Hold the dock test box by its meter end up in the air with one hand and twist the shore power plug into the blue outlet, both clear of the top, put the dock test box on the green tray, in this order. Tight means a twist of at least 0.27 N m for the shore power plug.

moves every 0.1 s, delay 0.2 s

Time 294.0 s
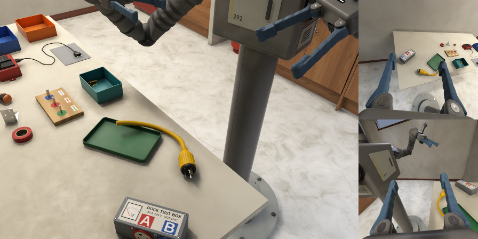C540 R480583491582507443443499418124e466639570 L548569394417551478470492595124e672579399

hold
L495508496500502500500
L488521490499504499496
L479537483499507498500
L473547478499510497500
L469554476499511497500
L468556474498512497496
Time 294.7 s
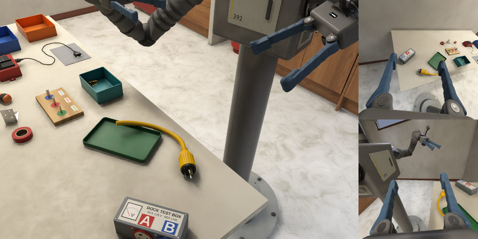C540 R480583491582507443443499418124e466639570 L542579389417553483477494597120e669586398

L468557474498512497500
L468557474498511497500
L467557474498511497500
L467557474498511497496
L468557474498511497500
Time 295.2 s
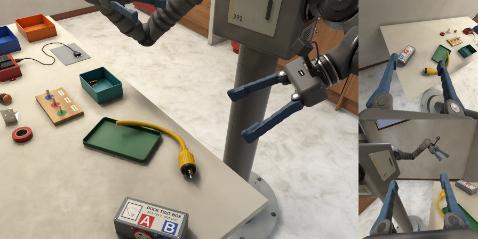C540 R480583491582507443443499418124e466639570 L528603378417556497494496600116e657600394

L468557474498511497500
L468557474498511497500
L468557473498511496496
L468557474498511496500
L468557474498511497500
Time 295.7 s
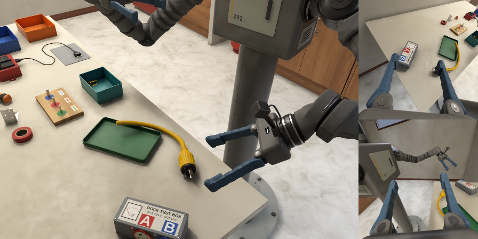C540 R480583491582507443443499418124e466639570 L514627366421560511512498599108e640611392

L469555475498511497500
L471552475498510497500
L478539481498508498500
L487522489499504498497
L495508496499501499500
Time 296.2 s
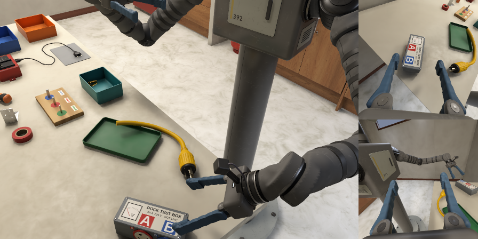C540 R480583491582507443443499418124e466639570 L503649357426563521527499596108e622614390

hold
hold
hold
hold
hold
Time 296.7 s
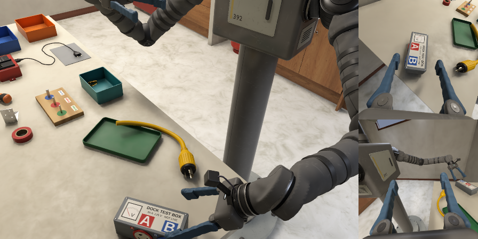C540 R480583491582507443443499418124e466639570 L500652355427564522529500596105e616614390

L497509500e495507504
L494519500
L490530501
L489535501500500500497
L488537502
L489534502
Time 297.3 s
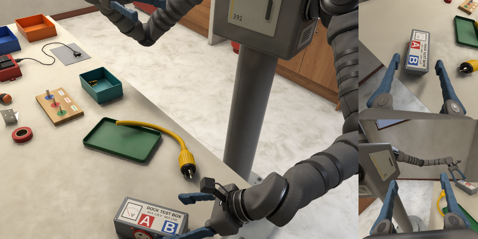C540 R480583491582507443443499418124e466639570 L498659355427564523530500596105e613617391

L492523501
L496512501
hold
L500501500
hold
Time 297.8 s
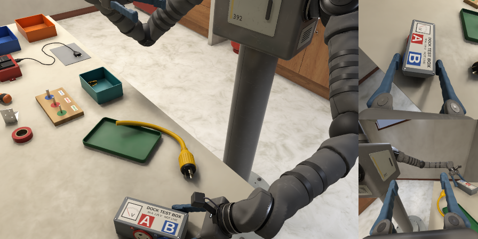C540 R480583491582507443443499418124e466639570 L495670356427564523530500596102e607621394

L500500500500500500460
L500500500500500500460
L500500500500500500460
L500500500500500500490
L500500500500500500490
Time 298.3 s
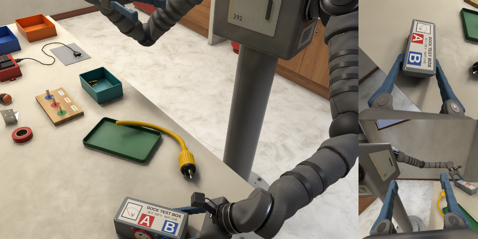C540 R480583491582507443443499418124e466639570 L495670356427564523529500596080e607621394

L500500500500500500490
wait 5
R498511487503501503500 L500485500
R496522473506502507497 L500470502
R495534458509503511500 L500455509500502501500
R493540451510503513496 L501452519500504501500
R492545446511504515500e481485482 L502460535500508501500
R491547445512505515500e482486477 L503468548500511501500
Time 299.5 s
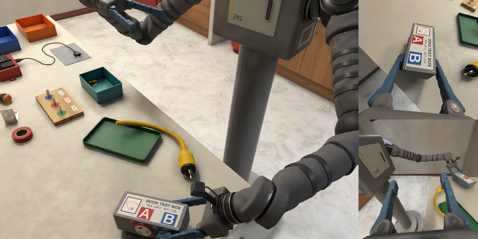C540 R478593479580520443442500419120e461635568 L495659358428565523531500595080e610617391

R492547445512505516500e483487472 L504476559501513501500
R492546444512505516496e484487469 L505480563501514501500
R492546444512505516500e486487465 L505482565501514501500
R492546445512505516500e488487462 L505482565501514501500
R491544447511505515500e491488461 L505482565501514501500
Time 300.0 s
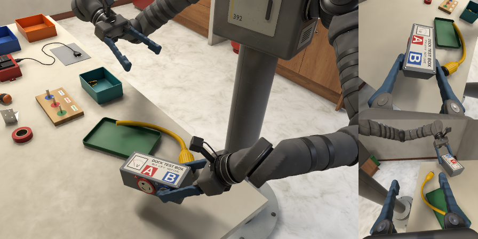C540 R475610458571544445438501422116e455630559 L496649379432565534545500589080e616616390

R492539453510504514500e493489463 L504481565501515501500
R495526467507503510500 L504482562501514501500
R497513483 L504484555501512501500
L503489538501508501500e496505503
hold
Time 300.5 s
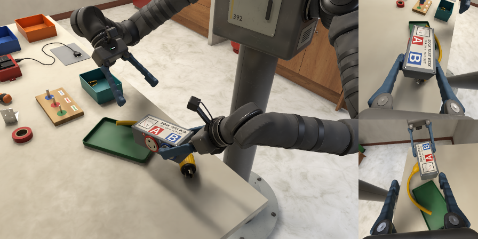C540 R472626438559564450434500424116e451625543 L498642406441565547562500578080e617616391

hold
L500498501501501501500
hold
hold
L500498499501500501500
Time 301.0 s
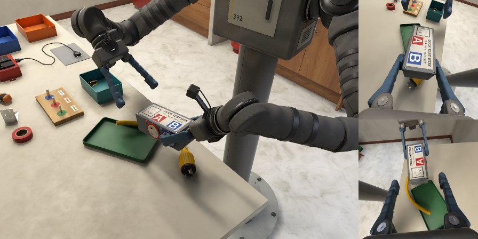C540 R472627438557564449434500425116e451625542 L498640414443565551567500575080e616617391

hold
hold
R504506497499500499495
R509511493498501497490
R513518489497501496500
R516521486497501496484
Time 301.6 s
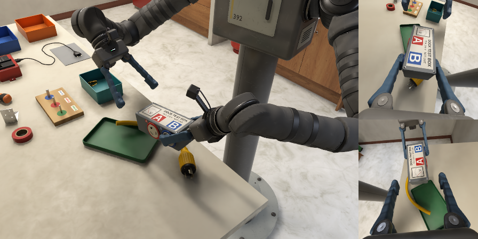C540 R473628437557564449434500425116e452626542 L498640414443565551567500575080e616617391

R517524485496501495500
R518525485496501495495
R517524486496501495500
R515521487497500496500e519519495
R510514492498500498500
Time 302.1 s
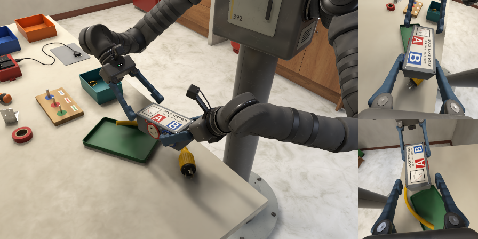C540 R480637431561557445433501426095e459635541 L498640413443565551567500575080e616617391

hold
R501502499
hold
hold
R500500500500500500460
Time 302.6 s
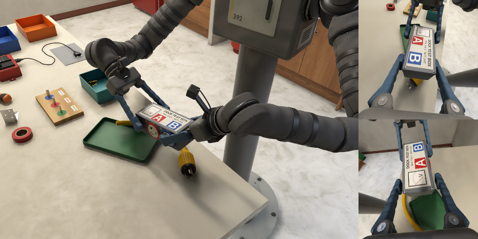C540 R483642428562554444433501426095e463638540 L498640413443565551567500575080e616617391

R500500500500500500460
R500500500500500500460
R500500500500500500460
R500499500500500500460
R500499500500500500490
R500499500500500500490
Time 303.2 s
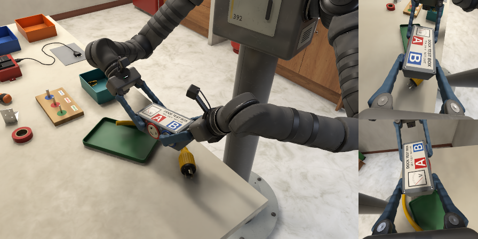C540 R483642428563554444433501426075e463638540 L498640413443565551567500575080e616617391

R500500500500500500490
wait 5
L500500501500500501525
hold
hold
hold
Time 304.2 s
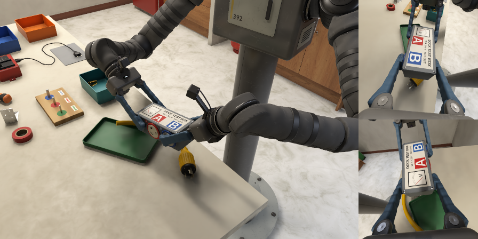C540 R483642428563554444433501426074e463638540 L498640413443565551567500575080e616617391

hold
hold
R496491503498500500500 L505495496
R489480507497501503500 L514486488
R480465512497501507500 L521477481499501499500
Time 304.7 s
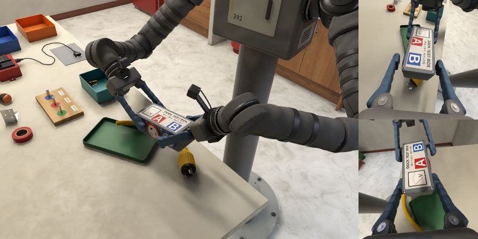C540 R483642428562555444433501426074e463638540 L498640414443564551567500575105e616618391

R472453515496501510500 L525474478498502498500
R468446517496500511500e473470507 L522481482495505497497
R466444519495500512500 L516494489491508495500
R467443519496500512500 L508507497487511493496
R466443519496501512500 L503515502485513492500
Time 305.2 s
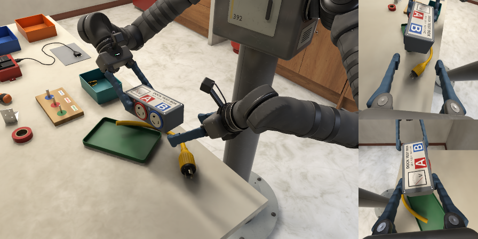C540 R473626434554560442433489427074e455630542 L507631406446567550569502572105e621611388

R466443518496501512500e477462508 L501519504484514491500
R466443519495501512500e479463508 L500520505483514491500
R467445518495501512500e481463508 L499520505483514491496
R469448517495500512500e483463509 L499520504483514491500
R476459513496500509500e488471507 L500520504483514491500
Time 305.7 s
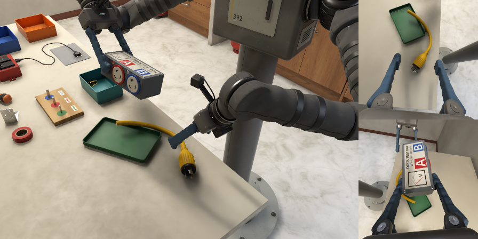C540 R457600443540567438436471428074e442610546 L508639407466585541583507555097e612602384

R486475508 L500520504483514491500
L500520505483514491497
R498496501 L499520504483514491500
L499520504483514491500
L499519504483514492500
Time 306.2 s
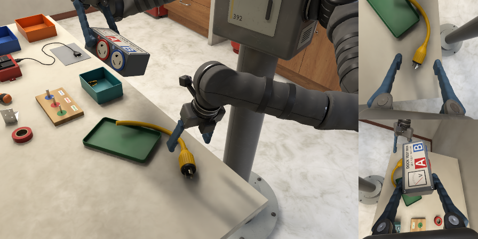C540 R451590446534569436439464429074e439602548 L508647409483595526593507536094e603596383

L499518504484513492496
L500517503485512492500
L500513502488510494500
hold
L500503501
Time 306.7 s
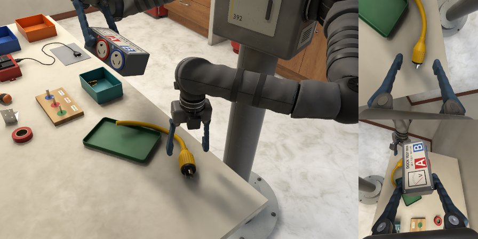C540 R451590446534569436439464429074e438602548 L507655411498600504599502516090e590590384

L500501500499501499500
hold
hold
L500510501
L500521500500499500491
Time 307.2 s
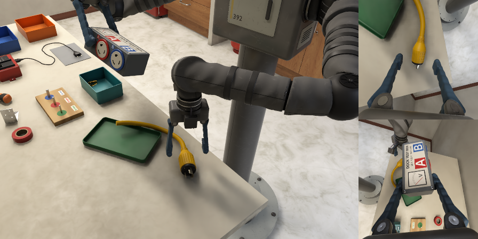C540 R451590446534569436439464429074e438602548 L507656411500600500599500512090e587589385

L500532500e502522505
L500536500500499500480
L500535500
L500531500
L500520500
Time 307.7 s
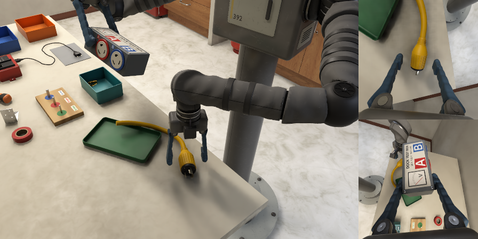C540 R451590446534569436439464429074e438602548 L507667411501600500599499513081e587594387

hold
hold
hold
L501500500500500501460
L500500500500500501460
L500500500500500500460
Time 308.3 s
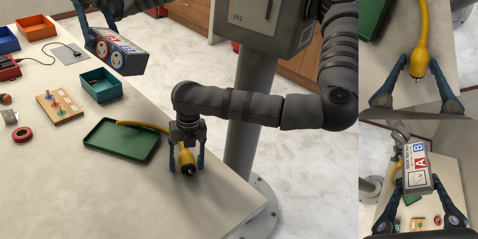C540 R451590446534569436439464429074e438602548 L507673411500600500599500513070e587599388

hold
hold
L500500500500500500460
L500500500500500500490
L500500500500500500490
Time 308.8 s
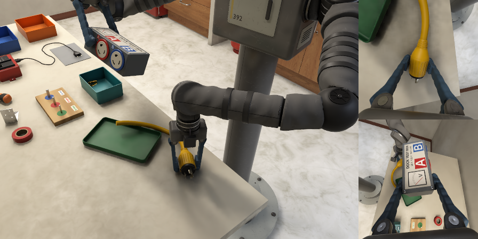C540 R451590446534569436439464429074e438602548 L507673411500600500599500513042e587599388

L500500500500500500490
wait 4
L500484500
L500466500
L500446500
L500436500e499465492
L499431500e499463493
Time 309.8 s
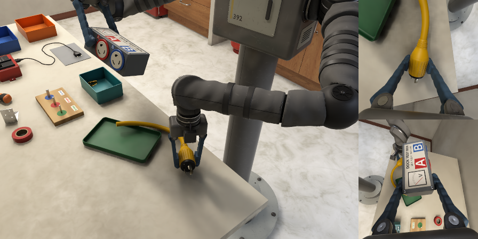C540 R451590446534569436439464429074e438602548 L507667411500600499599500513041e587596387

L498432499501499501500
L493440496501495503500
L486450492502490505500
L478460487502485507500
L472468484503481509500
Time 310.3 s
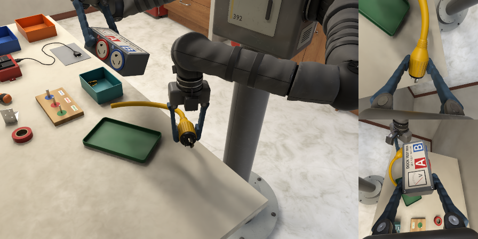C540 R451590446534569436439464429074e438602548 L506640410498600500599502516041e586581384

L469472482503479511500
L468474481503479511500
L468474481502479512500e494505503
L468474481502478512500
L469474481502478512500
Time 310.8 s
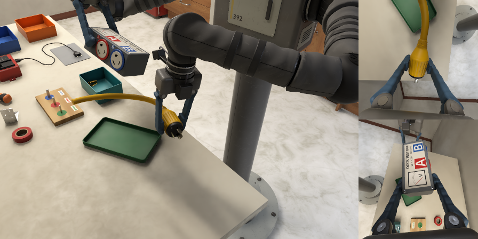C540 R451590446534569436439464429074e438602548 L494626403485599501589513543041e584577385

L468474480503478512500
L468473480503479512500
R499499499498500500500 L469474480502478512500
R494502493498501504500 L469473480502478512500
R488505486498502509500 L468473481502478512500
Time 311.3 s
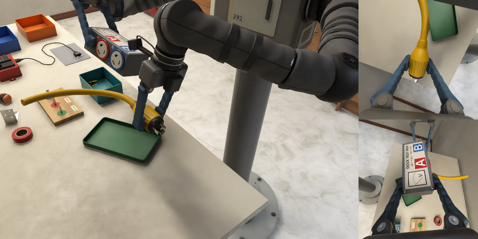C540 R451590446534569436439464429074e438602548 L480616394470595497568523570041e580578386

R482508477497502515500 L468473480502479512500
R478510472497503519500 L469473481502479512500e486492507
R476510469496503521500 L469474480502478512500e485490507
R475510469496503522500 L469473480502478512500e485486508
R474510469496502522500 L469473480502478512500e484485509
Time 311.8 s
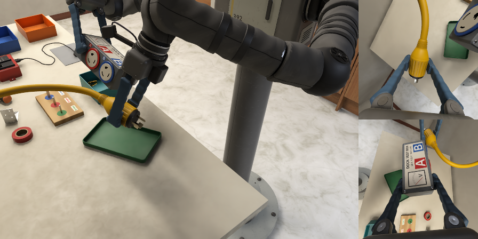C540 R444593438519573434445452432074e438600545 L467605386457590489538529588041e573576389

R475511469496502522500 L469473480502479512500e484482509
R476510470497503521500 L469473480501479512500e483481511
R478508473497503519500 L469474480501478512500e482479513
R485504482497502513500 L470473481502478512500e480479515
Re500499498 L471475482502479512500e479479517
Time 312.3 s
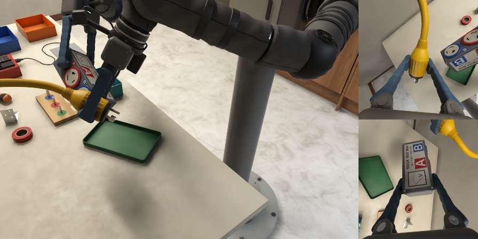C540 R434598424492572431461434436074e438599539 L453594377449583476503529596041e566568393

R498499498 L473478486504480512500e481483516
L475483491506482512500e483491515
L478490498509483513500e488500510
L480495503512485514500e493505505
L482498506513486515500e497506502
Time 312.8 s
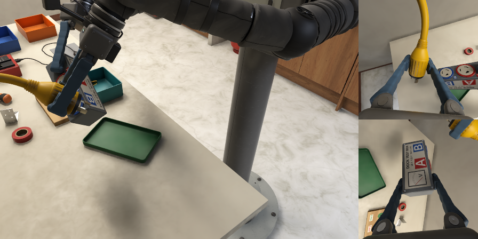C540 R431599421485570430466430437074e439599537 L441585371445576466470520593041e557560401

L482499507514487515500e498508501
L483499507514487515500
L483499508514487515500
L483500507514487515500
L484500508513487514500e498510501
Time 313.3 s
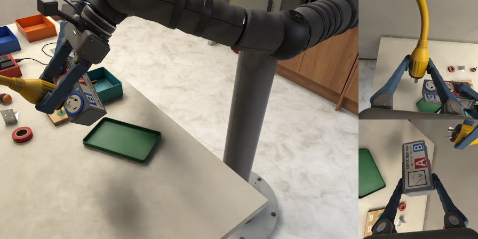C540 R431599421485570430466430437074e439599537 L433584373436570469449492586041e554563403

L488504511511489512500e501510498
L493508515509491510500e506508494
L501516519506494507500e511509490
L506521520
L507517515
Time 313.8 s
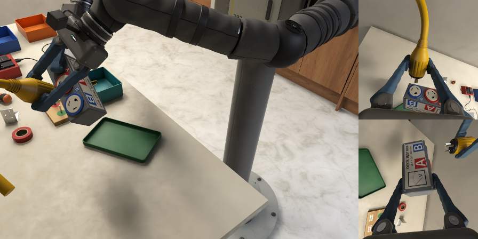C540 R431599421485570430466430437074e439599537 L428586378429563469439468573041e554568403

hold
hold
hold
hold
L501499500499500500500
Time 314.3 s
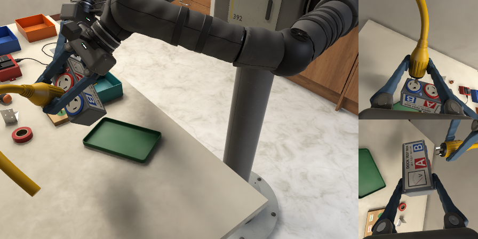C540 R431600421485570430466430437074e439599537 L430591382428563469439465571041e557571400

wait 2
L500499500
hold
L501503504
L504509510498500501500e506504495
L505513512e508503494
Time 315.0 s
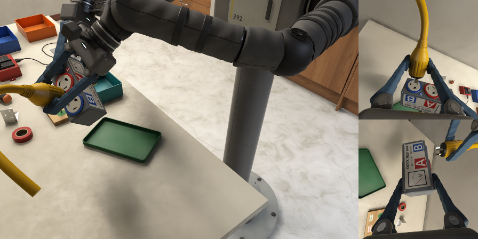C540 R431599421485570430466430437074e439599537 L430591382429563469439466571041e557571399

L505512511e508500494
L505509508e506498496
L504507507500500500500
L504506506
L504507507
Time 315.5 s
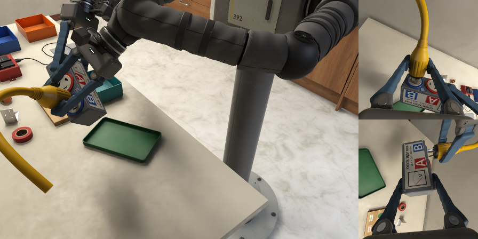C540 R431600421485570430466430437074e439599537 L431596386428561468439466572041e560571398

hold
L502504505
hold
hold
hold
L499498500
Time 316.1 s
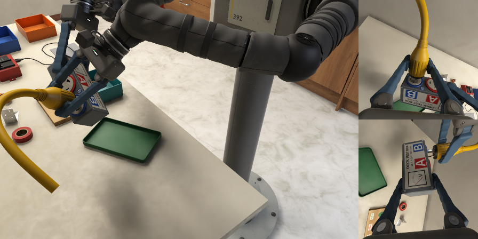C540 R431601422486572432467432435074e438598537 L432597387428561468439466571041e561572397

L497493496
L495489492
L495488490
L496490492
hold
hold
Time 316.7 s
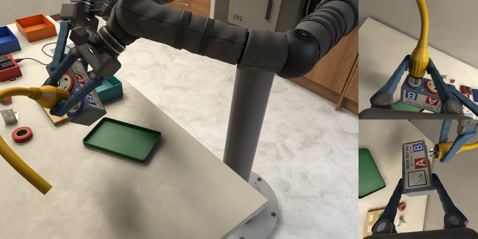C540 R431599421485570430466430437074e439599537 L431595385428562468439466571041e560571398

hold
hold
L502502503
L504505505499499501500
L504506506
L504506506
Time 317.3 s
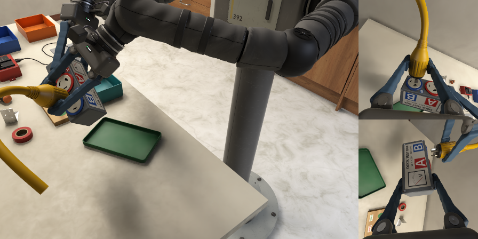C540 R431600421485570430466430437074e439599537 L431594385428562468439466571041e559570398

L503505505
L503505505
L503505505
L503505506
hold
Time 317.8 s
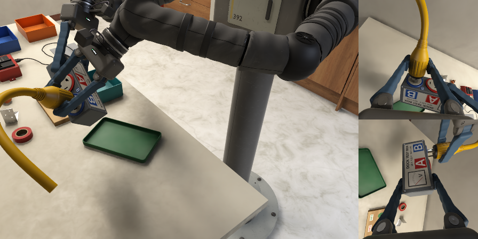C540 R431600421485571431467431436074e439599537 L432596387428561467439466571041e561572397

L501503505
hold
hold
L500500501
L500499498
L500498498
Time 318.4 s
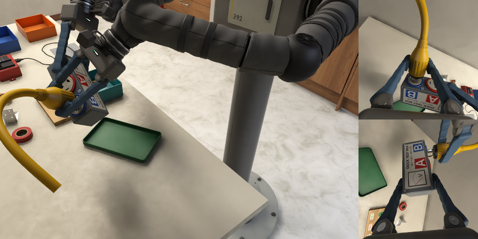C540 R431600422486572432467432435074e438598537 L433597387428561467439466571041e561572397

L501498499
L502497501
L501498503
L500498503
L499499504
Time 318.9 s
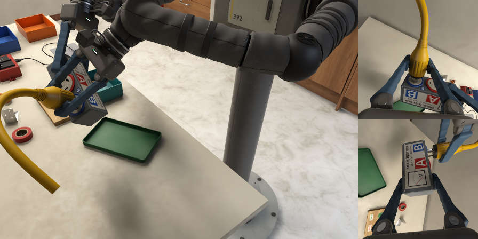C540 R431600421486571431467431436074e439599537 L433596387428561467438465571041e561572397

L498499503
L498500503
L497501502
L498502501
L499503500
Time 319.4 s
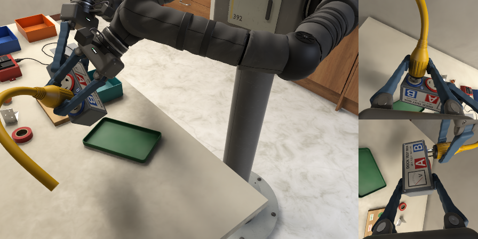C540 R431600421485571431467431436074e439599537 L432596387428561467439466571041e560571397

L500503499
L501502498
L502501498
L503501498
L503500500
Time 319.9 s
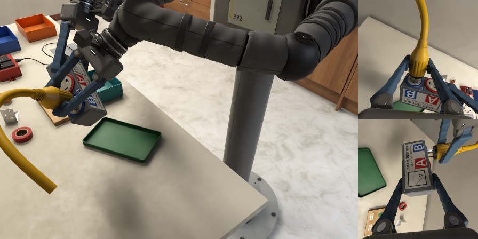C540 R431600421485571431467431436074e439598537 L432597387428561467439465571041e560572397

L503501501
L502501503
L502502504
L502502505
hold
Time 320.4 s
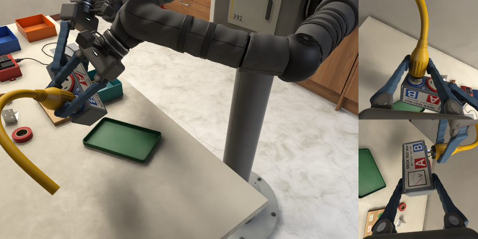C540 R431600421486570431467430436074e439599537 L432597387428561467439465571041e561572397

hold
hold
L500500503499498498500
L501500502498496496500e492485506
L501500502497494494500e489478509
L501500501497493494500e488477510
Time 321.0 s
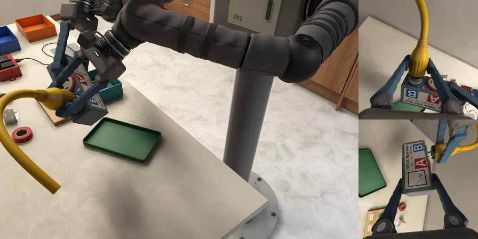C540 R431600421487571431467431436074e439598537 L433598388428561467439466571041e561573397

L500500501499496497500e493486506
L500500502500500500500
L500500502502502503500
L500499503502504504500
L499499504503506505500
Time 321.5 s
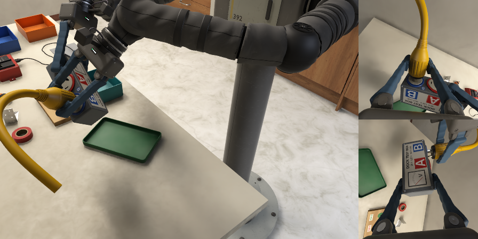C540 R431600421487571431467431436074e439599537 L433598387431562463435469570041e559567398

L500497501502506505500
L500498501503507506500
L500497501502506505500
L501497501500502501500
L502498501498497497500
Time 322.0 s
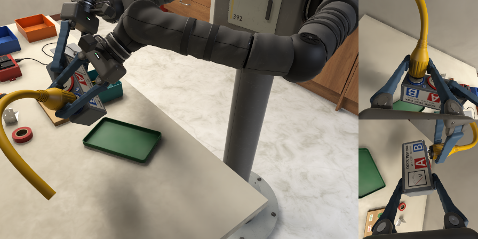C540 R431599421484570430467430437074e439599537 L432598388425559471442463572041e563571395

L501498501498496496500
L501499500498496497500
hold
hold
hold
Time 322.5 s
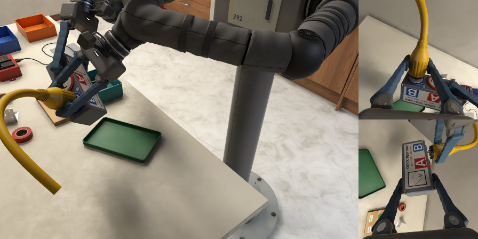C540 R431599421485570430466430437074e439599537 L433598388428561467439466571041e562570396

R499497498498501500500 L502502504
R498496497496502499500 L504505507
R498495497 L505507508
R497494497495503500500 L504507508
R497492496 L503507509
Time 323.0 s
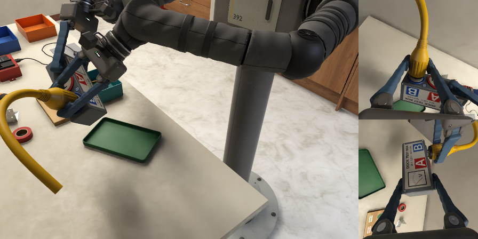C540 R431599421486570430466430437074e439599537 L433599388428560466439466571041e562570396

R496492495494505500500 L503507509
hold
L502504507
R497493497494504500500
hold
hold
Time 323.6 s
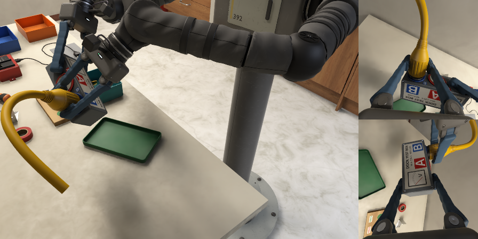C540 R431599421486570430466430437074e439599537 L434600389428560466438466571041e562571396

hold
hold
R497494497496503500500 L500502506503506504500
R498495499497502500500 L499501506505511508500
R499496499 L499500506507515512500
R499497499497501500500 L500499506507517513500
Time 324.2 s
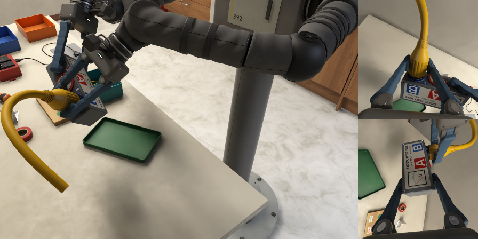C540 R431599421486570430466430437074e439599537 L433600390426559469441463572041e564573394

R499497499 L500498506507517514500
R499497499 L500498505507517513500
R499498500498501500500 L500498505506515513500
L500498504505513511500
R500498501499500500500 L501496503504509508500
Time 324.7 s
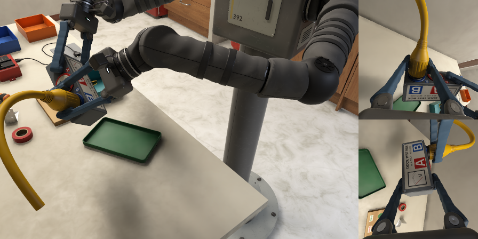C540 R431599421485570430466430437074e439599537 L433600391412546492465447577041e573586391

R500499502499499499500 L501495501
R500501503501498499500 L501494500501504503500
R500502503 L500494499
R500502502500499498500 L501496499500501501500
R500501501499499498500 L503497500499499499500
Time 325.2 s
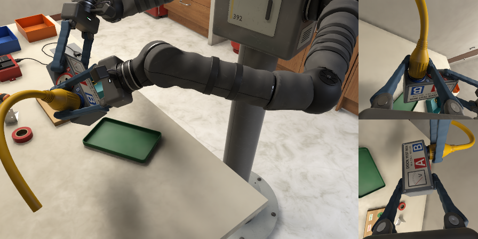C540 R431599421484570430467430437074e438598537 L432599391409540501475442577041e574588390

R500500500
hold
R499500500500501499500
L501498500
hold
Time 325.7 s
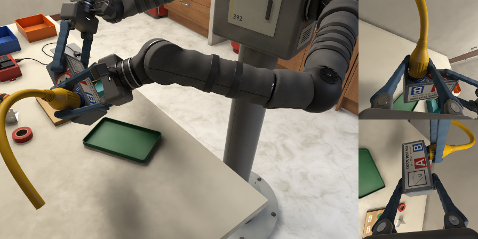C540 R431599421486569429467429437074e439599538 L433599391409541499473443578041e574588390

hold
hold
L501498500500500501539
hold
hold
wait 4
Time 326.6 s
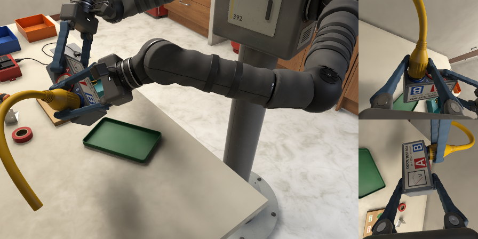C540 R431600421485571431466431436074e439599537 L432598391409541499474443578054e574587390

hold
R504501505497498500500 L507498500
R510510513497496500500 L519493500
R517520523497493500500 L534486501
R522529531497490499500 L545481502
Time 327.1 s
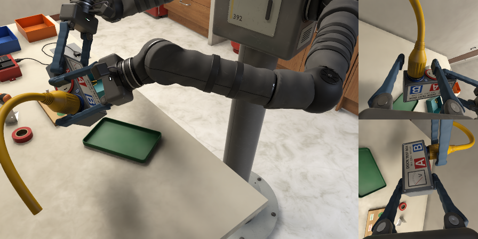C540 R431601422486571431467431436074e438599539 L434598391409541499474443578080e576588389

R525534536497489499500 L553480504
R527536538498488499500 L557481506
R528536539498488499500e512521549 L557483508e551491486
R528537539498488499500e514518549 L554485508
R528537539498488499500e516515550 L542489507
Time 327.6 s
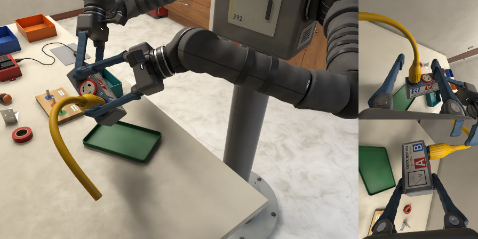C540 R441614436496570429477430432074e441608558 L454591392409540499474443578080e596586382

R528537539498488499500e517510551 L525494505
R527536538498488499500e517506549 L510498503501501499500
R525534536498489499500
R520526528498492499500
R512514517498495499500
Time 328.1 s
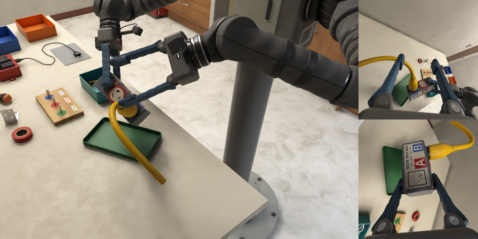C540 R451629450508570429488430430074e447612575 L467587394409541499474443578080e606584380

hold
hold
R501498500
hold
hold
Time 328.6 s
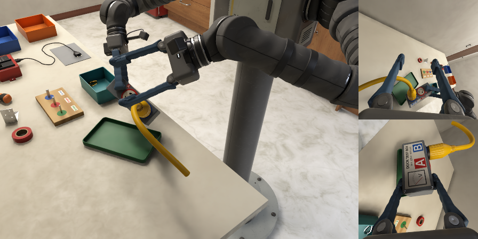C540 R456636458513570430494430429074e450612585 L467587394409541500474443578080e606584380

hold
hold
R501498499
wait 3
R500506499
R500515499497500498500
R501524499497500497500
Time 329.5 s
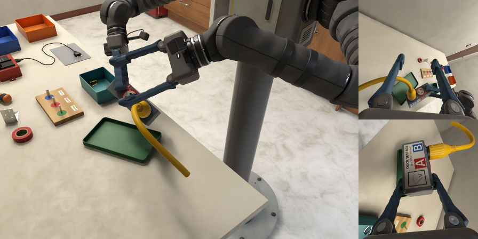C540 R456636458513570430494430429074e450612584 L467587395409541500474443578080e606584380

R501526499
R499526499499500496500
R497524497501500493500
R493519494505500488500
R489514491509500484500
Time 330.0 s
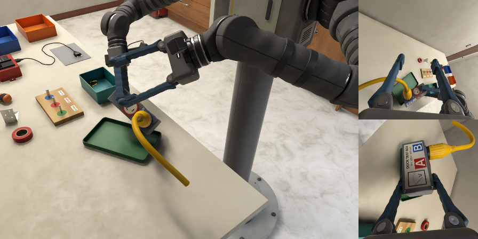C540 R456648457516570430492431429074e452616585 L467587395409541500474443578080e606584380

R486511490512500482500
R485512489513501482500e488503457
R485513489513501482500e490503457
R486514490512501482500e492502458
R487516491511500482500e493500459
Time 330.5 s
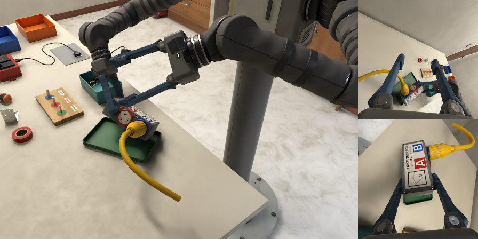C540 R451654453534574443478447418074e449617573 L467587395409541500474443578080e606583380

R488517492511500482500e495499459
R489517492511500481500
R489518492511501481500
R490517493511501482500
R492516494510501484500
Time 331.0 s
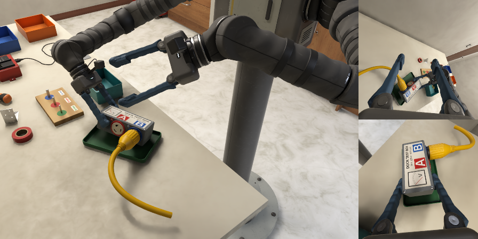C540 R446662449560570460466476409074e445617550 L467587395409541500474443578080e606583380

R495510496506501489500
R498505497
hold
hold
R500500500500500500500
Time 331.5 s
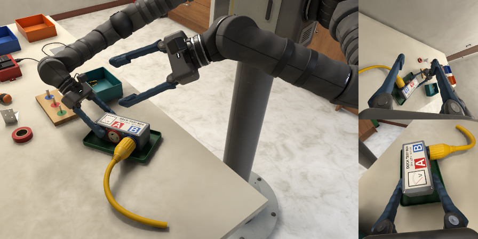C540 R444666448569563466463491407074e445615538 L467587395409541500474443578080e606583380

hold
hold
R500501500501500501518
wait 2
R500501500501500500500
R500501500
hold
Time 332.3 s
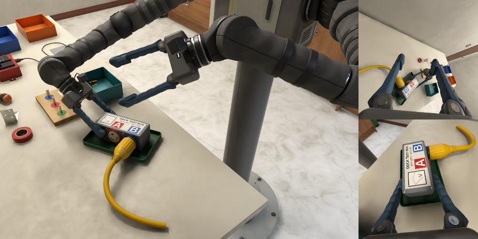C540 R444666448569564466463491407075e445615538 L467587395409541500474443578080e606584380

R498494501
R495482503
R492467506
R493456509
R498451514
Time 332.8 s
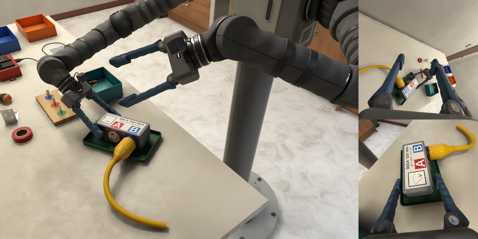C540 R443664448569564467463491407092e445614538 L467587395409541500474443578080e606584380

R506450518e492488527
R514453522e495492531
R519458524
R517468520
R511481513
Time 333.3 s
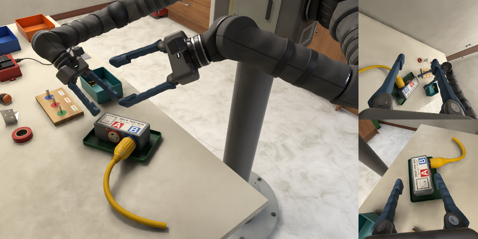C540 R443645454569564466463491408092e441608548 L467587395409541500474443578080e606584380

hold
R501498501
hold
hold
hold
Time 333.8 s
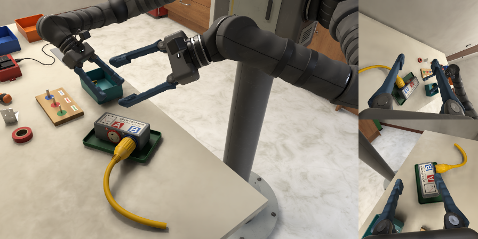C540 R448636459569564467463491407092e440606555 L467587395409541500474443578080e606584380

hold
hold
hold
R499501500
hold
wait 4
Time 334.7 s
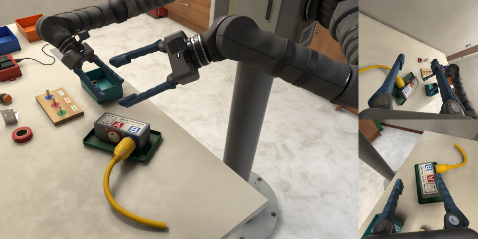C540 R447636459569564467463492407092e440606554 L467587395409541500474443578080e606584380

hold
hold
hold
hold
hold
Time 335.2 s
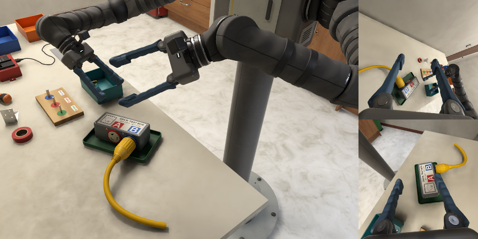C540 R447636459569564467463492407092e440606554 L467587395409541500474443578080e606584380

done
